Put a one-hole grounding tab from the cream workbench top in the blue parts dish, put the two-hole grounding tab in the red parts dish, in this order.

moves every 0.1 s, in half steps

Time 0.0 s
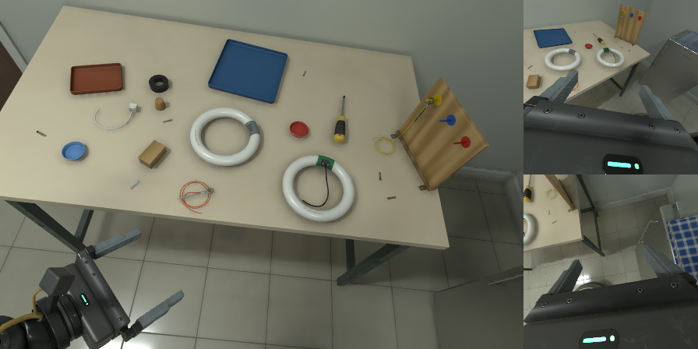C561 R693638265505578562600499493110e725573174 L478635280570539561564505423110e431639181

L500500500500500500487
L493506510
L482516525499498501475
L469528545497498503500
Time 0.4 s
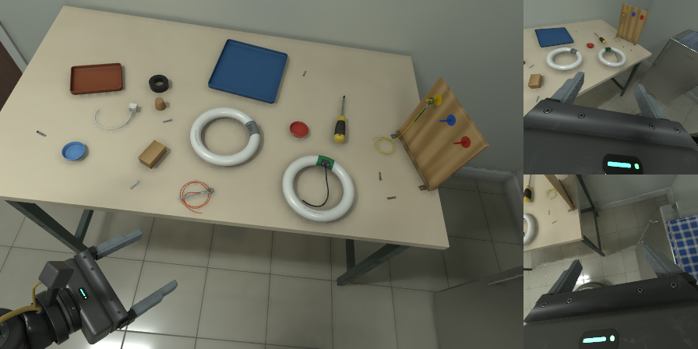C561 R693638265505578562600499493110e725573174 L475637284569539561564505424085e431639182

L458538562494496503482
L451546572493496504500
L447552577492494506487
L447554577490494507500
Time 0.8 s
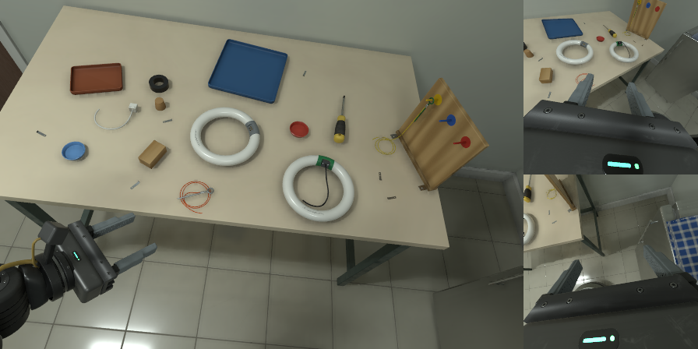C561 R693638265505578562600499494110e725573174 L466647298566544560566503425059e428634192

L446556578492492509487e487482570
L447558579492492509500
L449560578492492506487
L449562578490492507500
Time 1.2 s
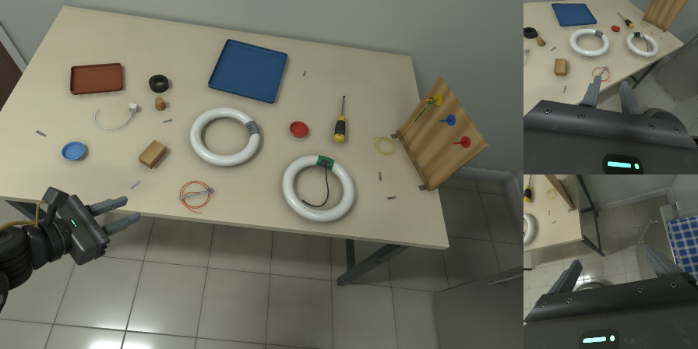C561 R693638265505578562600499494110e725573173 L456657312562550560569502427034e426630207

L450564577490492507500
L454566575492492509500
L456568576492492506500
L460570575492492506500
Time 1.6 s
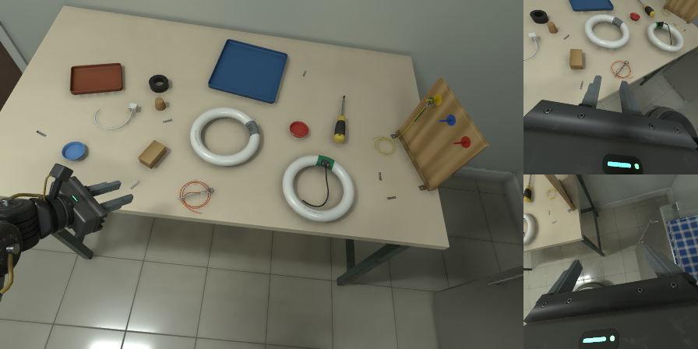C561 R693638265505578562600499494110e725573173 L446672329556557559572500431034e426627223

L461574573492492506500
L467574568493494507500
L474572563495494506500
L485566554496496504500
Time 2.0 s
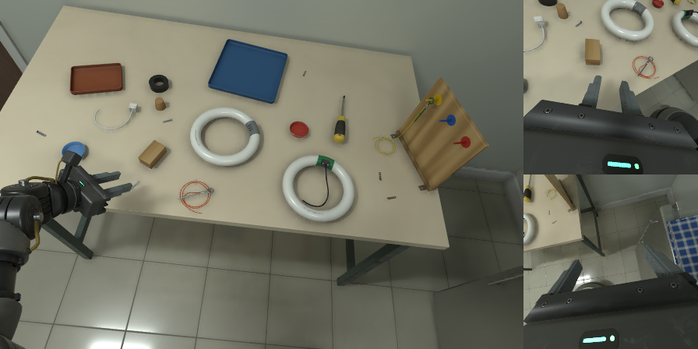C561 R693638266505578562600499494110e725573173 L440687342552562558575500433034e430628241

L493558543497496503500
L500544530
L503532517499498501500
L505518510
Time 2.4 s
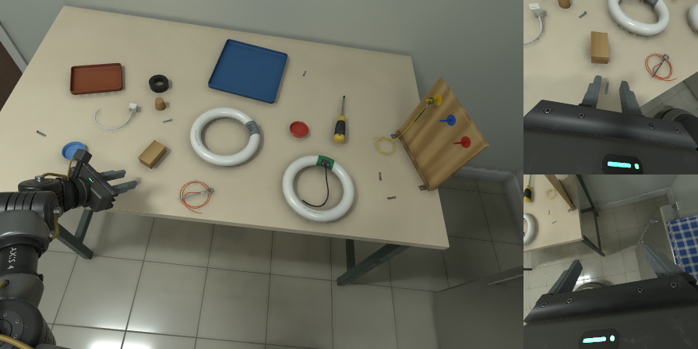C561 R692638266505578562600499494110e725573173 L440695348551564558575500434034e434630250

hold
L501502501
hold
hold
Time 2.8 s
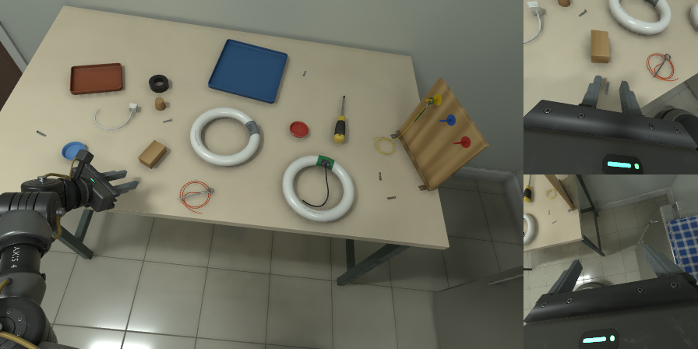C561 R693638265505578562600499494110e725573174 L440696348551564558575500434034e434631250

L506510508
L510520515500500500495
L515528519
L513530518500498500487
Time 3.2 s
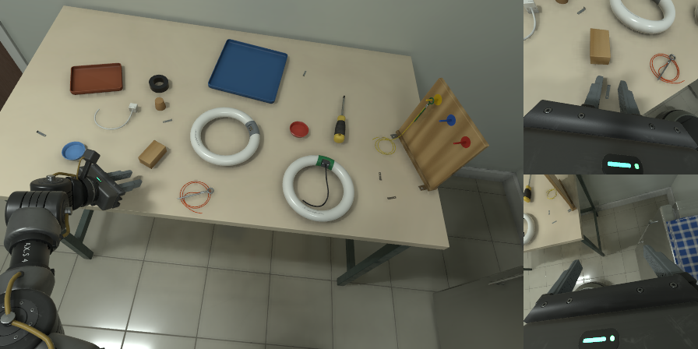C561 R693638266505578562600499493110e725573173 L442701351551564558575500434022e436632253

L512526511
L506520505
L503514503
L501512501
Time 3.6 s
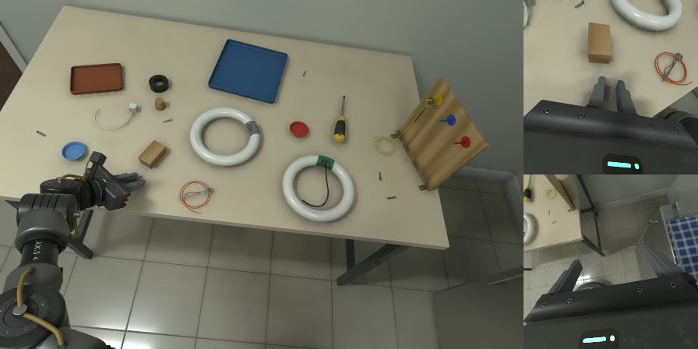C561 R693638265505578562600499494110e725573173 L443705352550564558576500435021e437635255

hold
L500502500
hold
hold
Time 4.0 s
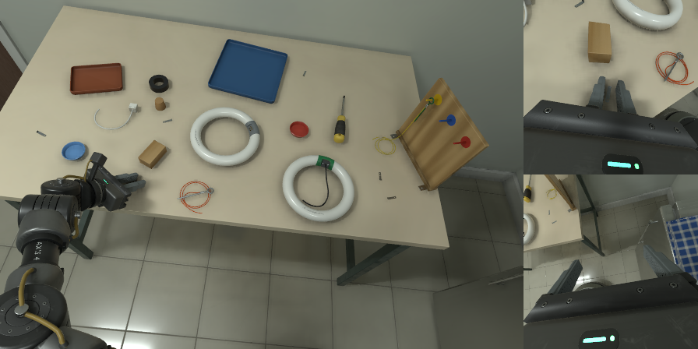C561 R693638265505578562600499494110e725573174 L443705352550564559576500435021e437635255

L499502499500500500479
hold
hold
L500502500
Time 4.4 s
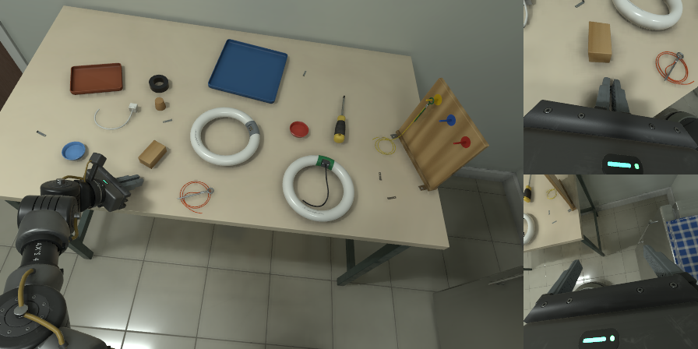C561 R693638265505578562600499493110e725573174 L443705352550563559576500435006e437635255

hold
hold
hold
hold
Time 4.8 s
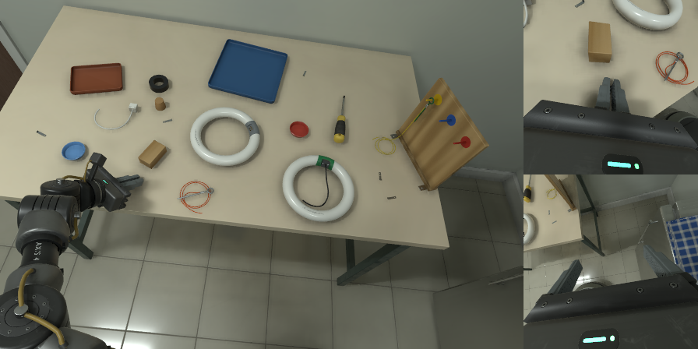C561 R693638265505578562600499494110e725573174 L443705352550563559576500435006e437635255

L500488500
L499470501
L492446506500496500500
L483434509500490500500
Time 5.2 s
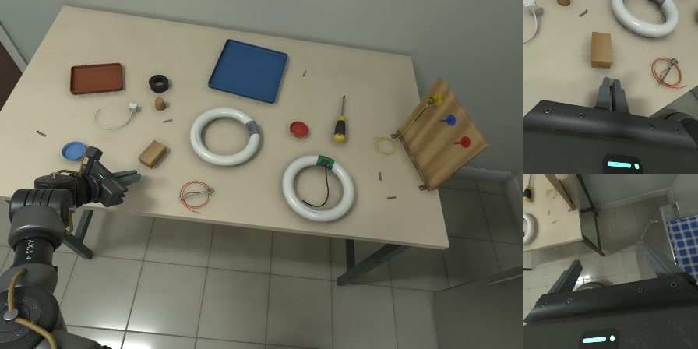C561 R692638266505578562600499493110e725573174 L442698353549564559577500436006e436633254

L471432514500480500500
L458440518500470500500
L451454523501464499500
L447466524503462500500
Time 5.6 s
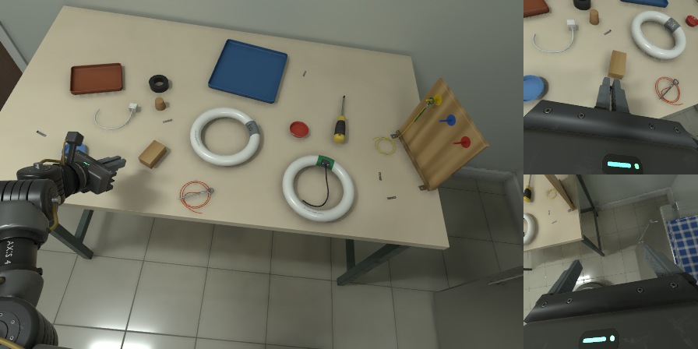C561 R693638265505578562600499493110e725573174 L433687357536563569589500454006e434629251

L446478526501462501500
L446484526500464500500
L446490526500464500500
L446496526501462501500
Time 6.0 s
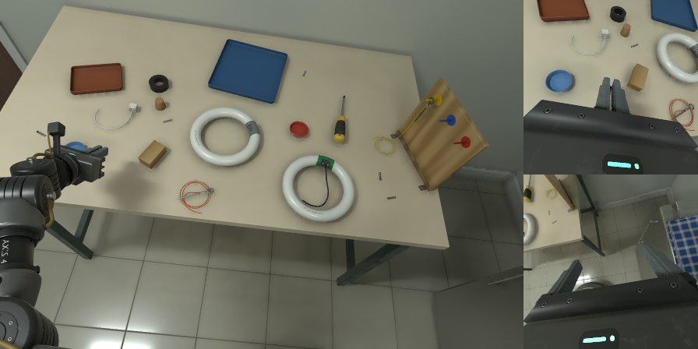C561 R693638266505578562600499493110e725573173 L422684362517563576598500478006e434629251

L446498526501462501500
L444500524503462500500e508498515
L446502523501462501500e509496522
L446504526501462501500
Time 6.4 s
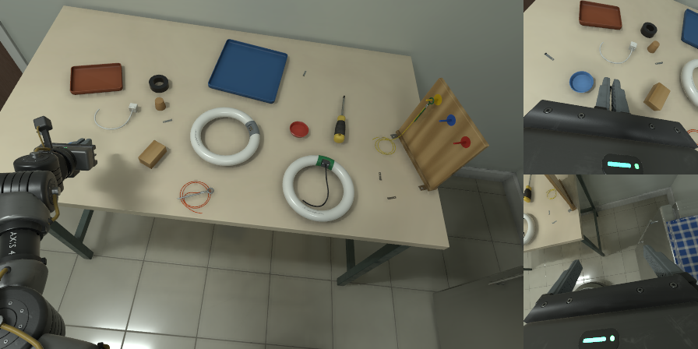C561 R692638265505578562600499494110e725573174 L412684366499562578600500501006e436629254

L446510526500462500500
L444518524500462500500
L447524524501464501500
L453532521501468501500
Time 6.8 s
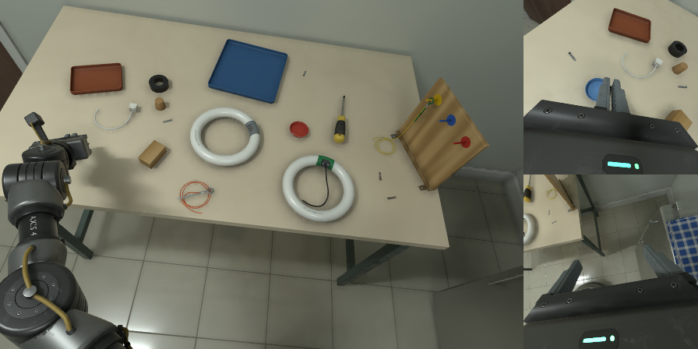C561 R693638265505578562600499494110e725573174 L400688372477562575596500530006e441631263

L462538517501472501500
L473540511500478500500
L483536506499486501500
L489526503
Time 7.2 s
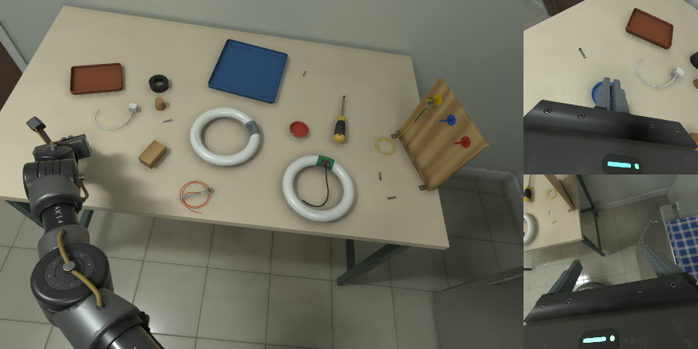C561 R693638266505578562600499494110e725573174 L395695374468562572591500541006e448636271

L496516502
hold
L500500500
hold
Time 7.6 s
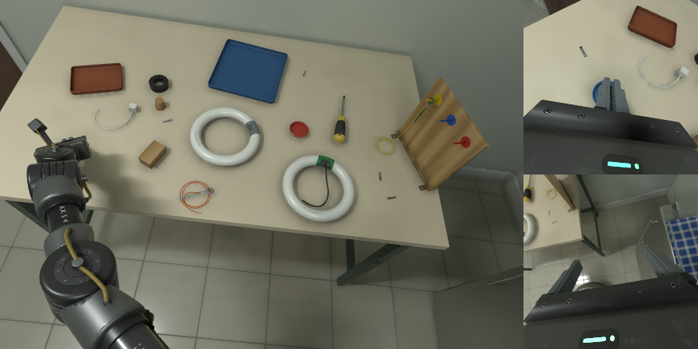C561 R693638265505578562600499494110e725573174 L395697374467562571591500542006e450638273

hold
L500508500
L500518500501500499500
L499524501
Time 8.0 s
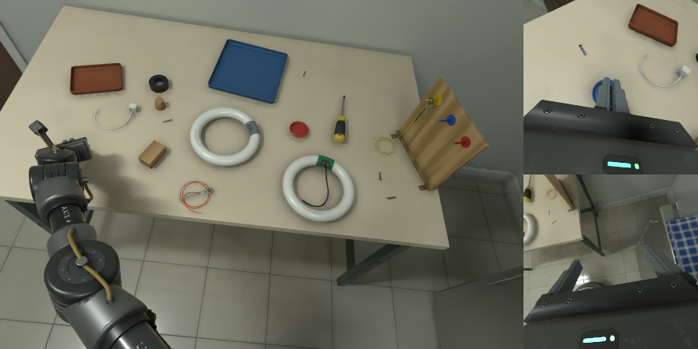C561 R693638265505578562600499494110e725573174 L394699374467562572591500542006e450639273

L500526500
L500522500
L499516499
L500508500
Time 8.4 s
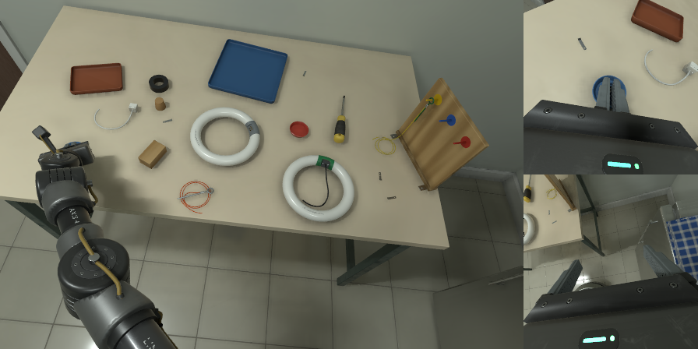C561 R693638265505578562600499494110e725573174 L394703375467562572591500542006e453643275

L501504501500500500510
L500502500500500500508
hold
hold
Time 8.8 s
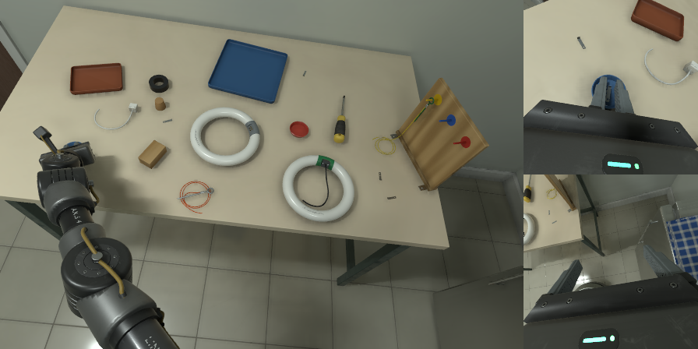C561 R693638266505578562600499494110e725573174 L395704375467562572591499542014e453643276

hold
hold
hold
hold
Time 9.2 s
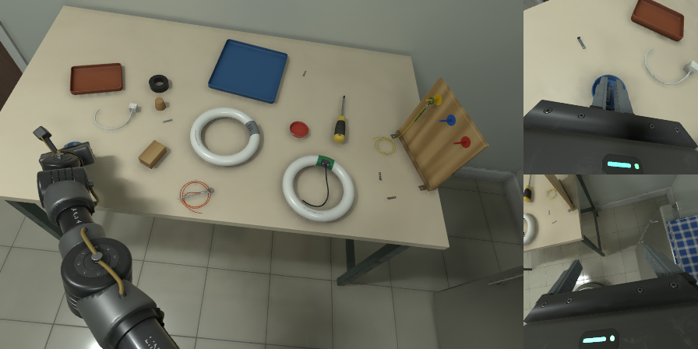C561 R693638266505578562600499494110e725573174 L395704375467562572591499542014e453643276

L503484500
L508466500
L525448499
L548440498500502500504
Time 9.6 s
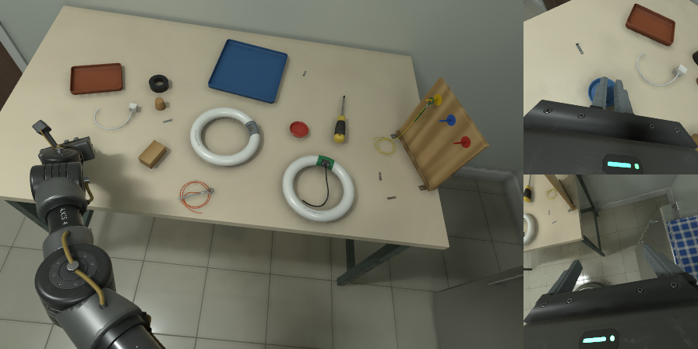C561 R692638266505578562600499494110e725573174 L398696375467562572591500542014e448638271

L575442499500504500500
L598450501500506500507
L611462505500508500500
L616470508500508500503
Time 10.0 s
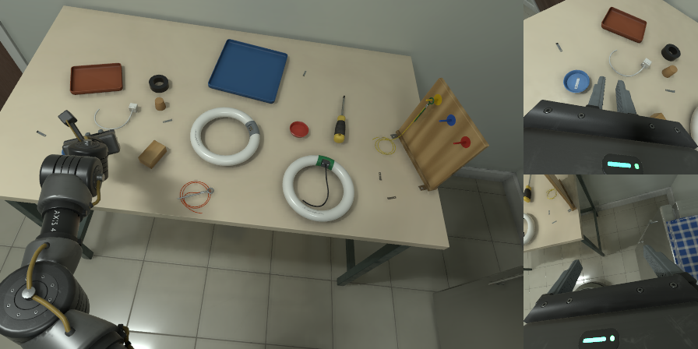C561 R693638265505578562600499493110e725573174 L415687375469561573592500539021e441631263

L618478509500508500500e499484501
L619480510500508500504
L618482512500508500500
L619484513499508499503
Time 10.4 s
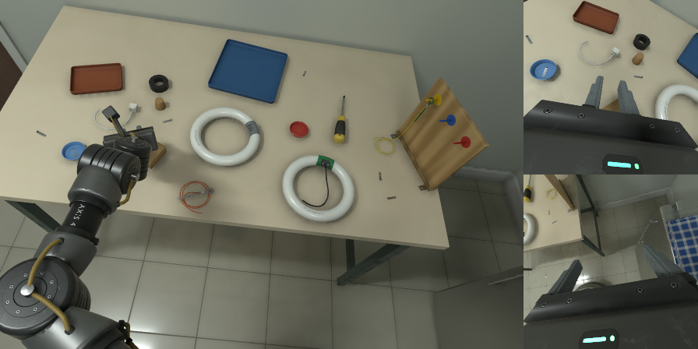C561 R693638265505578562600499493110e725573174 L438683377473561575594500534028e442629264

L619488513499508499500
L619488513500510500504
L618490512500510500500
L618490512500510500500e534492543
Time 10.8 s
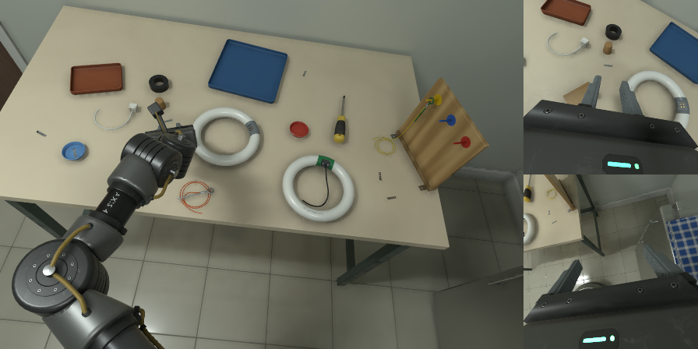C561 R693638266505578562600499493110e725573174 L465680379479561576596500527035e447629271

L616490511500508500500e538492547
L621490509500508500500e544494550
L619492508500510500500e547496547
L619494508500510500500e554492548
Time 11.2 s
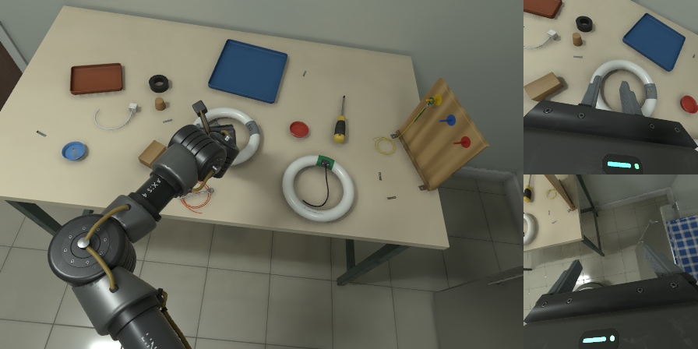C561 R693638266505578562600499493110e725573174 L489678381484561578598500521035e456627280

L619496505500510500500e557496548
L620494503500510500500
L617494501500510500500
L617496498500508500500
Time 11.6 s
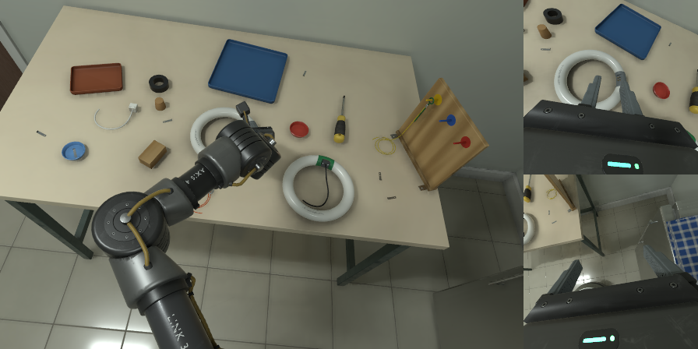C561 R693638266505578562600499493110e725573173 L511678382488561579599500515035e468627290

L619498493500508500500
L620498492500510500500
L617500489500510500500
L618500485500510500500e579494536
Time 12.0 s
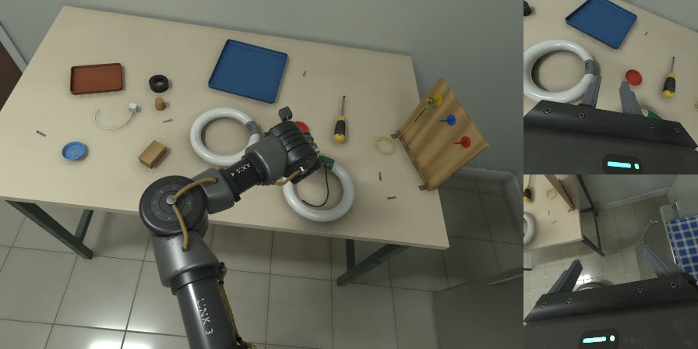C561 R693638266505578562600499493110e725573174 L538677380494561579600500507035e483627298

L618502479500508500500
L617502478500508500500
L614504472500508500500
L615504468500508500500
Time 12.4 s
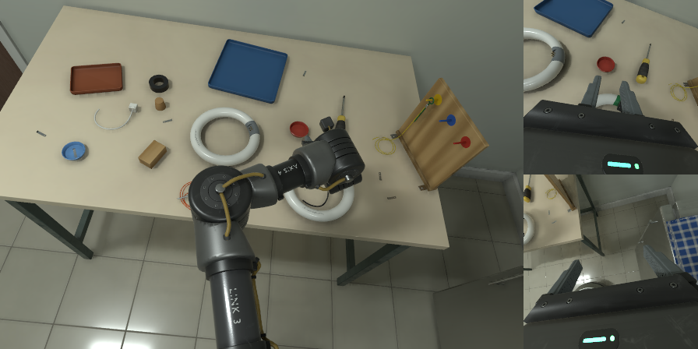C561 R693638266505578562600499493110e725573174 L561678375499560580600500502035e500627303

L615508465500508500500
L613510464500508500500
L611514461500508500500
L608516461500508500500
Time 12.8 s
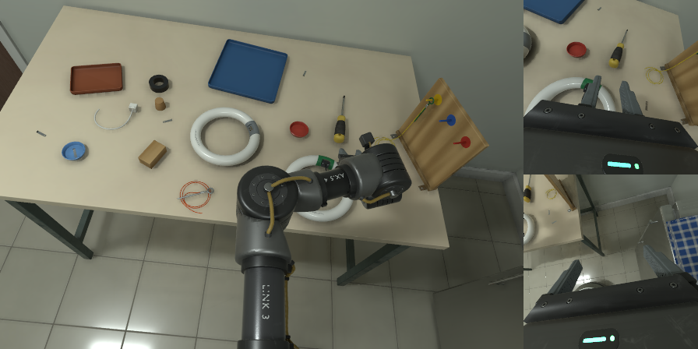C561 R693638265505578562600499493110e725573174 L582680368502560580600500497035e519629306

L608522458500508500500
L605526461500506500500e593510494
L599534464500506500500
L590538472500506500500
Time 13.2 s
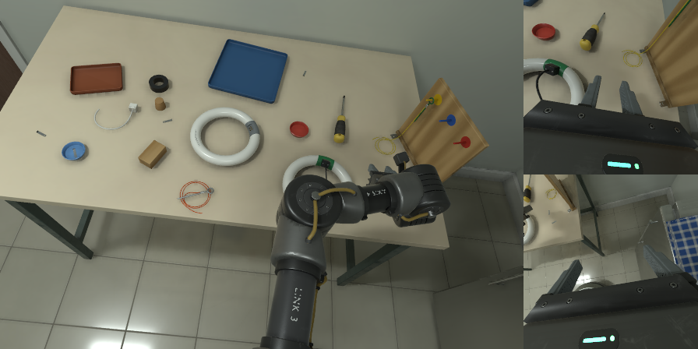C561 R693638265505578562600499493110e725573174 L605686360507561579600500492035e538631304

L567546484
L545546496
L524538506
L510528510
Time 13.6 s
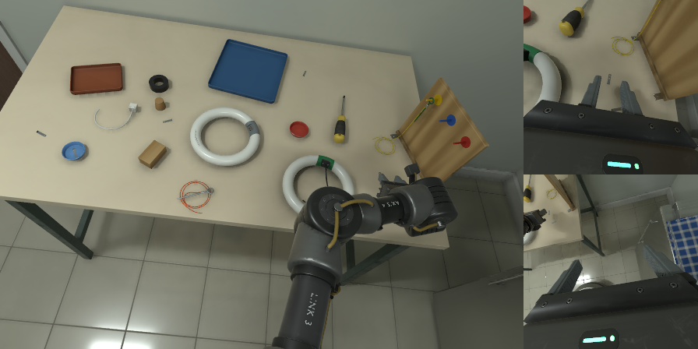C561 R693638266505578562600499493110e725573174 L614694359507561579600501491035e547636301

L502514507
L500506503
L500500500
hold
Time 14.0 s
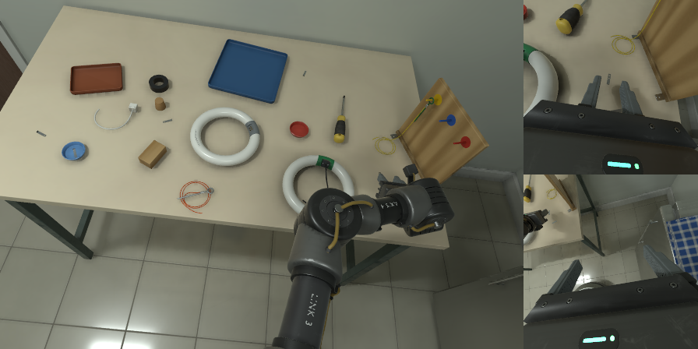C561 R693638265505578562600499494110e725573174 L614696360507561579600500490035e548637301

hold
L499510510
L501522520500500500494
L502530524500502500500
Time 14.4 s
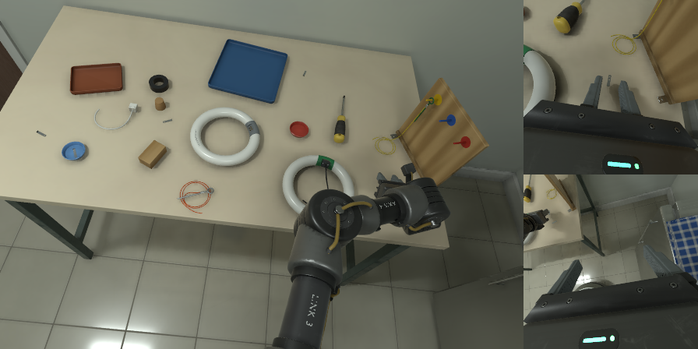C561 R693638265505578562600499493110e725573173 L614699362507561579600501490029e548638301

L502530521501502499490
L502526516
L500522508
L499514504
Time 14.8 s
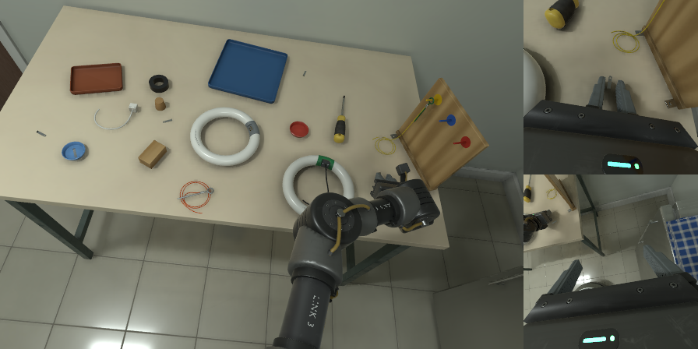C561 R693638265505578562600499493110e725573173 L615704365508560579599500490021e548640300

L500510500
L500506500
hold
hold
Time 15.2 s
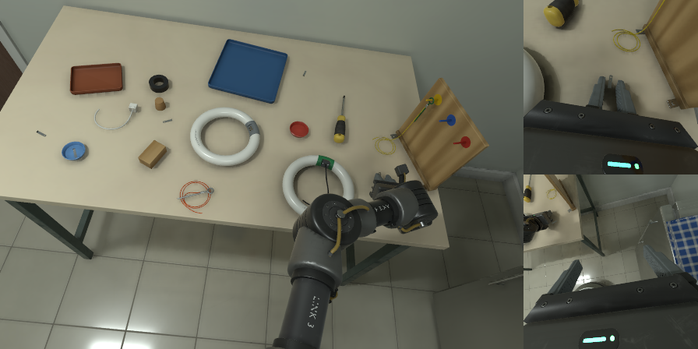C561 R693638265505578562600499494110e725573174 L615705365508560580599500490021e548641300

hold
L500504500497500500479
hold
hold
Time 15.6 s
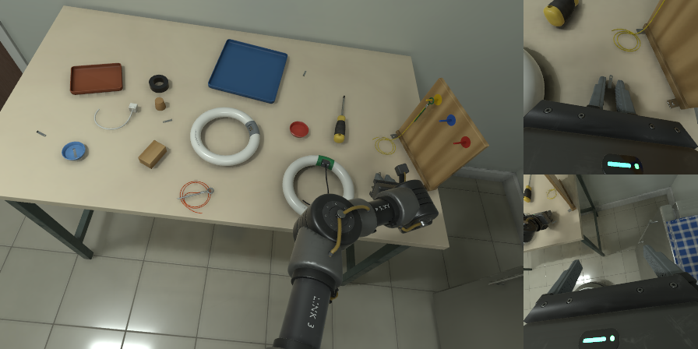C561 R693638265505578562600499494110e725573174 L615705365508560579599500490012e549641300

hold
hold
hold
hold
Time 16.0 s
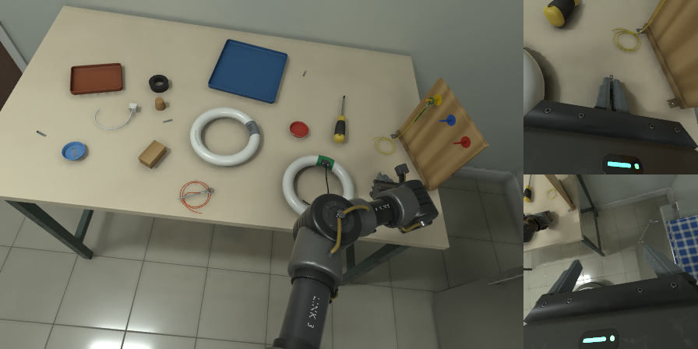C561 R693638265505578562600499494110e725573174 L615705365508561579599500490006e549641300

hold
L500488500
L497470503
L489444509
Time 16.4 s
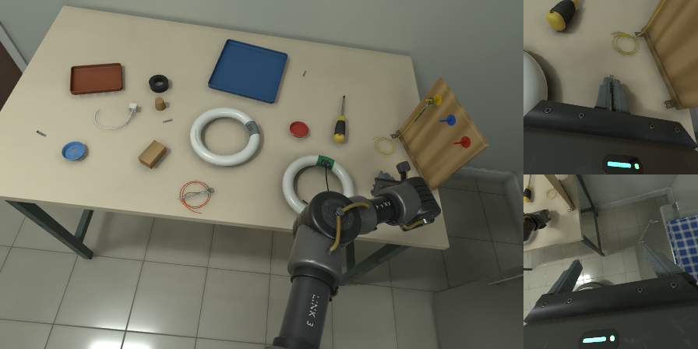C561 R693638266505578562600499493110e725573173 L614701365508561579599500490006e548640300

L475428515500496500500
L456424527500492500500
L436426539500488500500
L418442552497484500500
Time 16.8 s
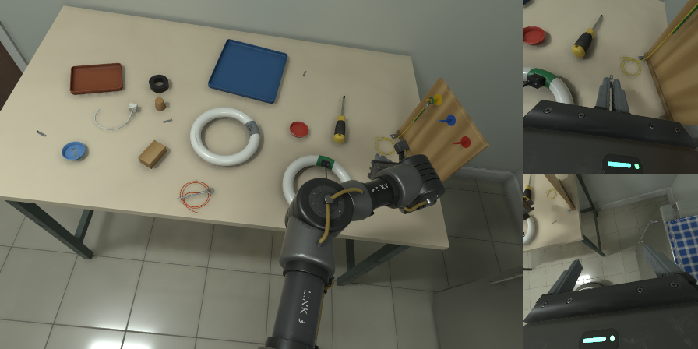C561 R693638265505578562600499494110e725573173 L604686371504561579600500495006e542632303

L411460557497482500500
L404474561497480500500
L403488560497480500500
L403496560499480501500
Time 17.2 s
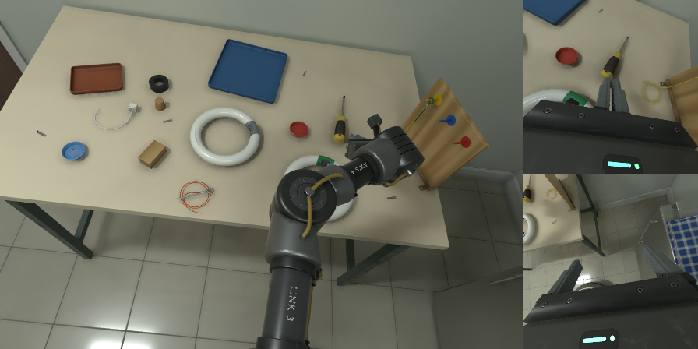C561 R693638265505578562600499494110e725573173 L585682384493563578600500509006e534628305

L403502560500482500500
L401508558499482499500
L404518558499482499500
L411532554499484499500
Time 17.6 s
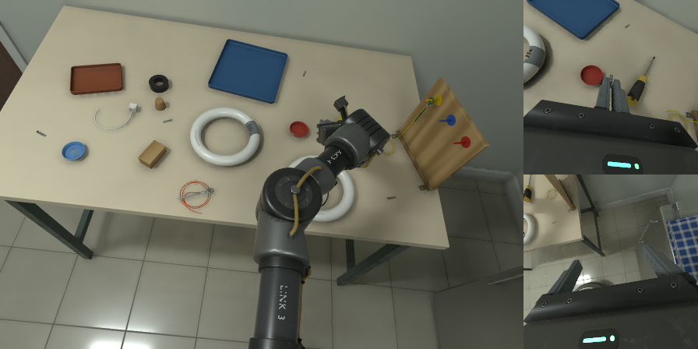C561 R693638265505578562600499494110e725573173 L568684394484564576598500521006e529629305

L428542545500486500500
L447548533500490500500
L464548524500494500500
L479542513
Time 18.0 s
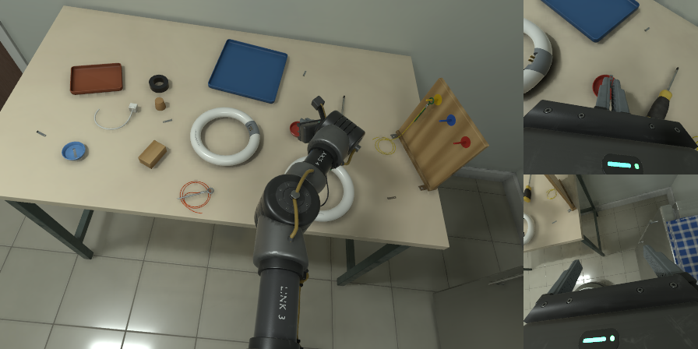C561 R693638266505578562600499493110e725573173 L555694402479564574596500528006e529634305

L489530506500498500500
L496516502
L500506500
hold
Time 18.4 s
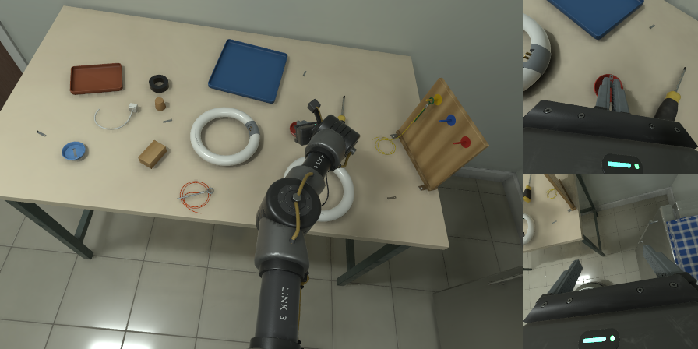C561 R693638266505578562600499494110e725573174 L554697403478564573596500529006e530637305

hold
hold
L500508500
L500518500
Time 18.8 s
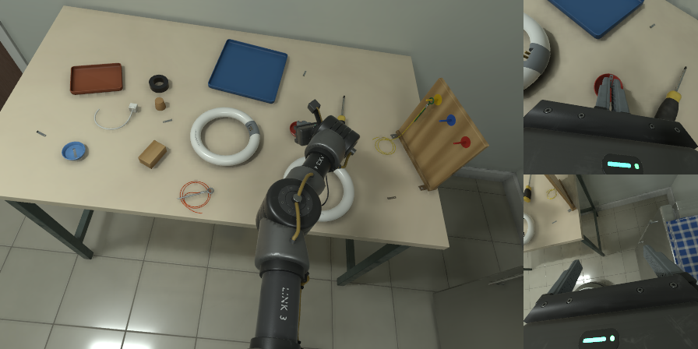C561 R693638265505578562600499494110e725573174 L554698403478564573596500529006e530637304

L500524500
L500524500
L500520500
L500516500
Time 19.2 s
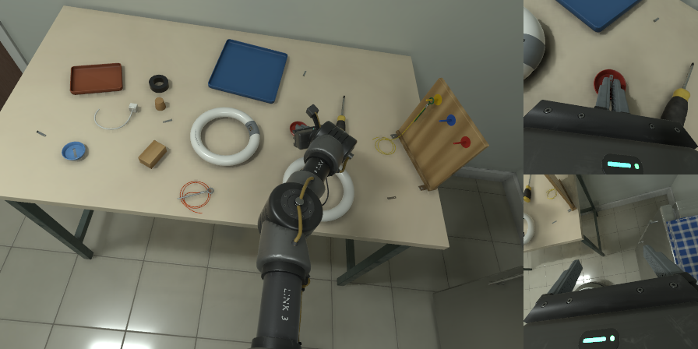C561 R693638266505578562600499494110e725573174 L554702403478564573596500529006e531640304

hold
L500504500499500501510
L500502500499500501507
hold
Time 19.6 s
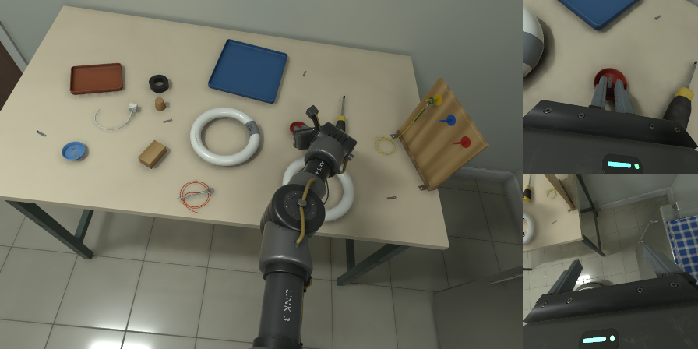C561 R693638265505578562600499493110e725573174 L554704403478565573596500529016e533641304

hold
hold
hold
hold
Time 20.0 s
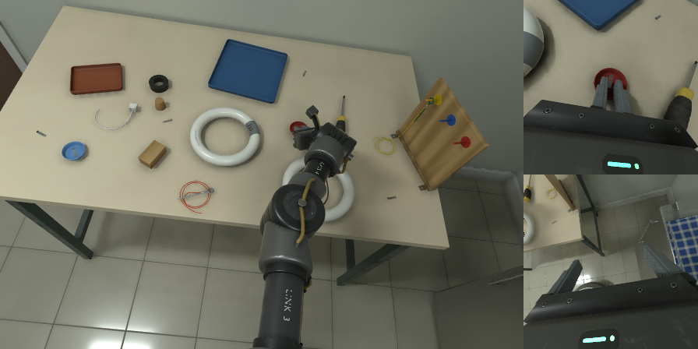C561 R693638266505578562600499494110e725573174 L554704403478565573596500529013e533641304

hold
hold
L500488500
L500472497
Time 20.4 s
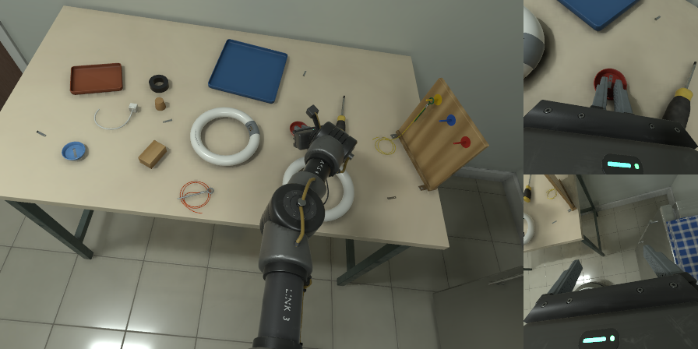C561 R693638266505578562600499494110e725573174 L554703403478565573596500529013e532640304

L501450493503500500500
L501436487504500501540
L501426482509500503540e465450508
L502420477509500503540e466450507
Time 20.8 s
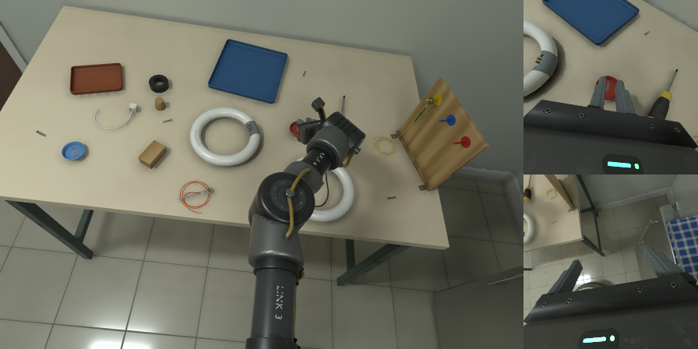C561 R693638266505578562600499494110e725573174 L555689400477561576596500529025e526633305

L501426476509500503540
L501438476506500503540
L499454480504500501540
L500466486501500501540
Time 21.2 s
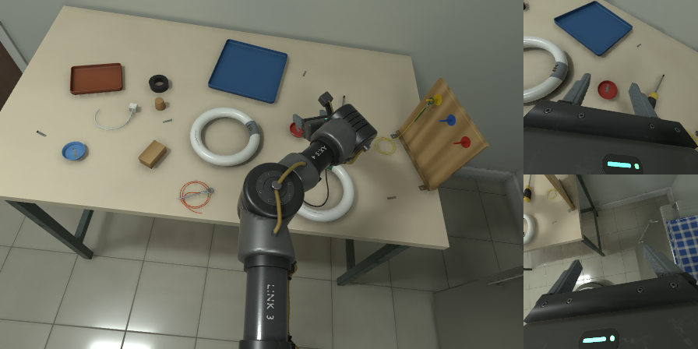C561 R693638265505578562600499494110e725573173 L555678396477558578596500528070e520626306

L500484492501500501540
L501494496
hold
hold
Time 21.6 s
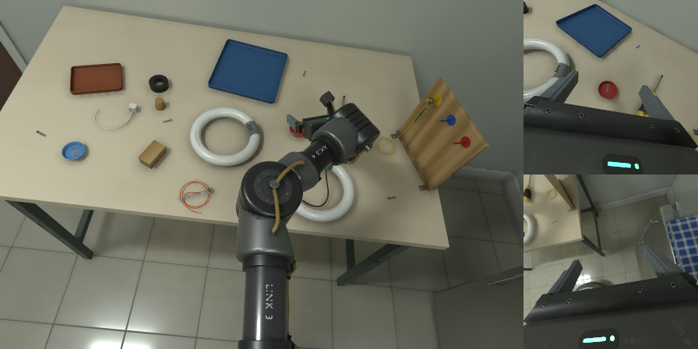C561 R693638266505578562600499493110e725573173 L555676395477557579596500528110e520625306

hold
hold
hold
hold
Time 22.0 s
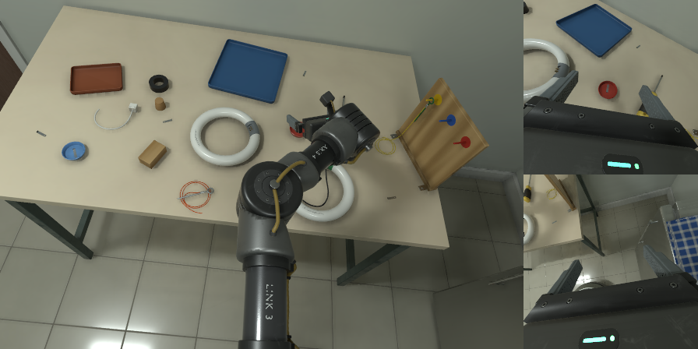C561 R693638265505578562600499494110e725573173 L555676395477557579596500528110e520625306

hold
hold
hold
hold
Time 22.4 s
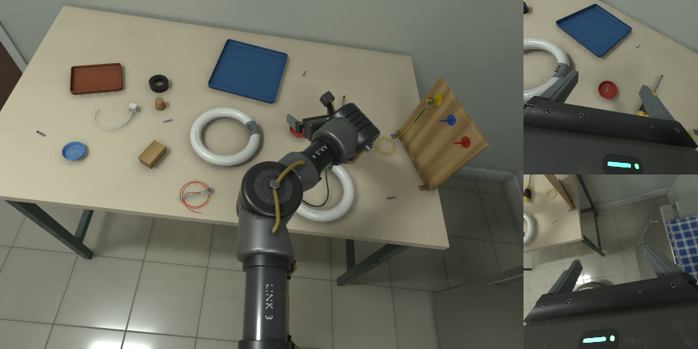C561 R693638265505578562600499494110e725573173 L555676395477557579596500528110e520625306

hold
hold
hold
hold
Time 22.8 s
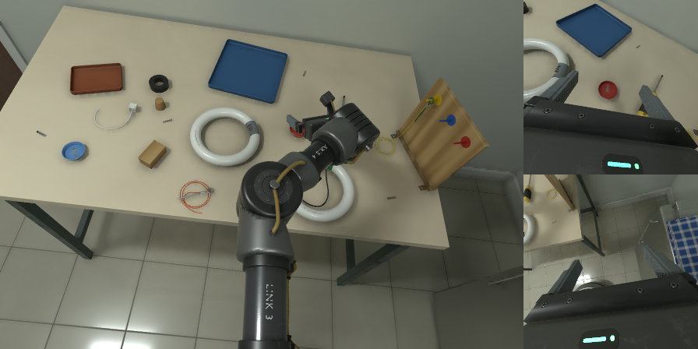C561 R693638265505578562600499494110e725573173 L555676395477557579596500528110e520625306

hold
hold
hold
hold
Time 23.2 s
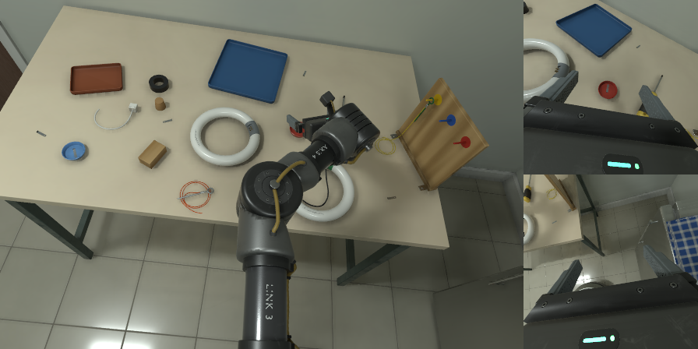C561 R693638265505578562600499494110e725573173 L555676395477557579596500528110e520625306

done
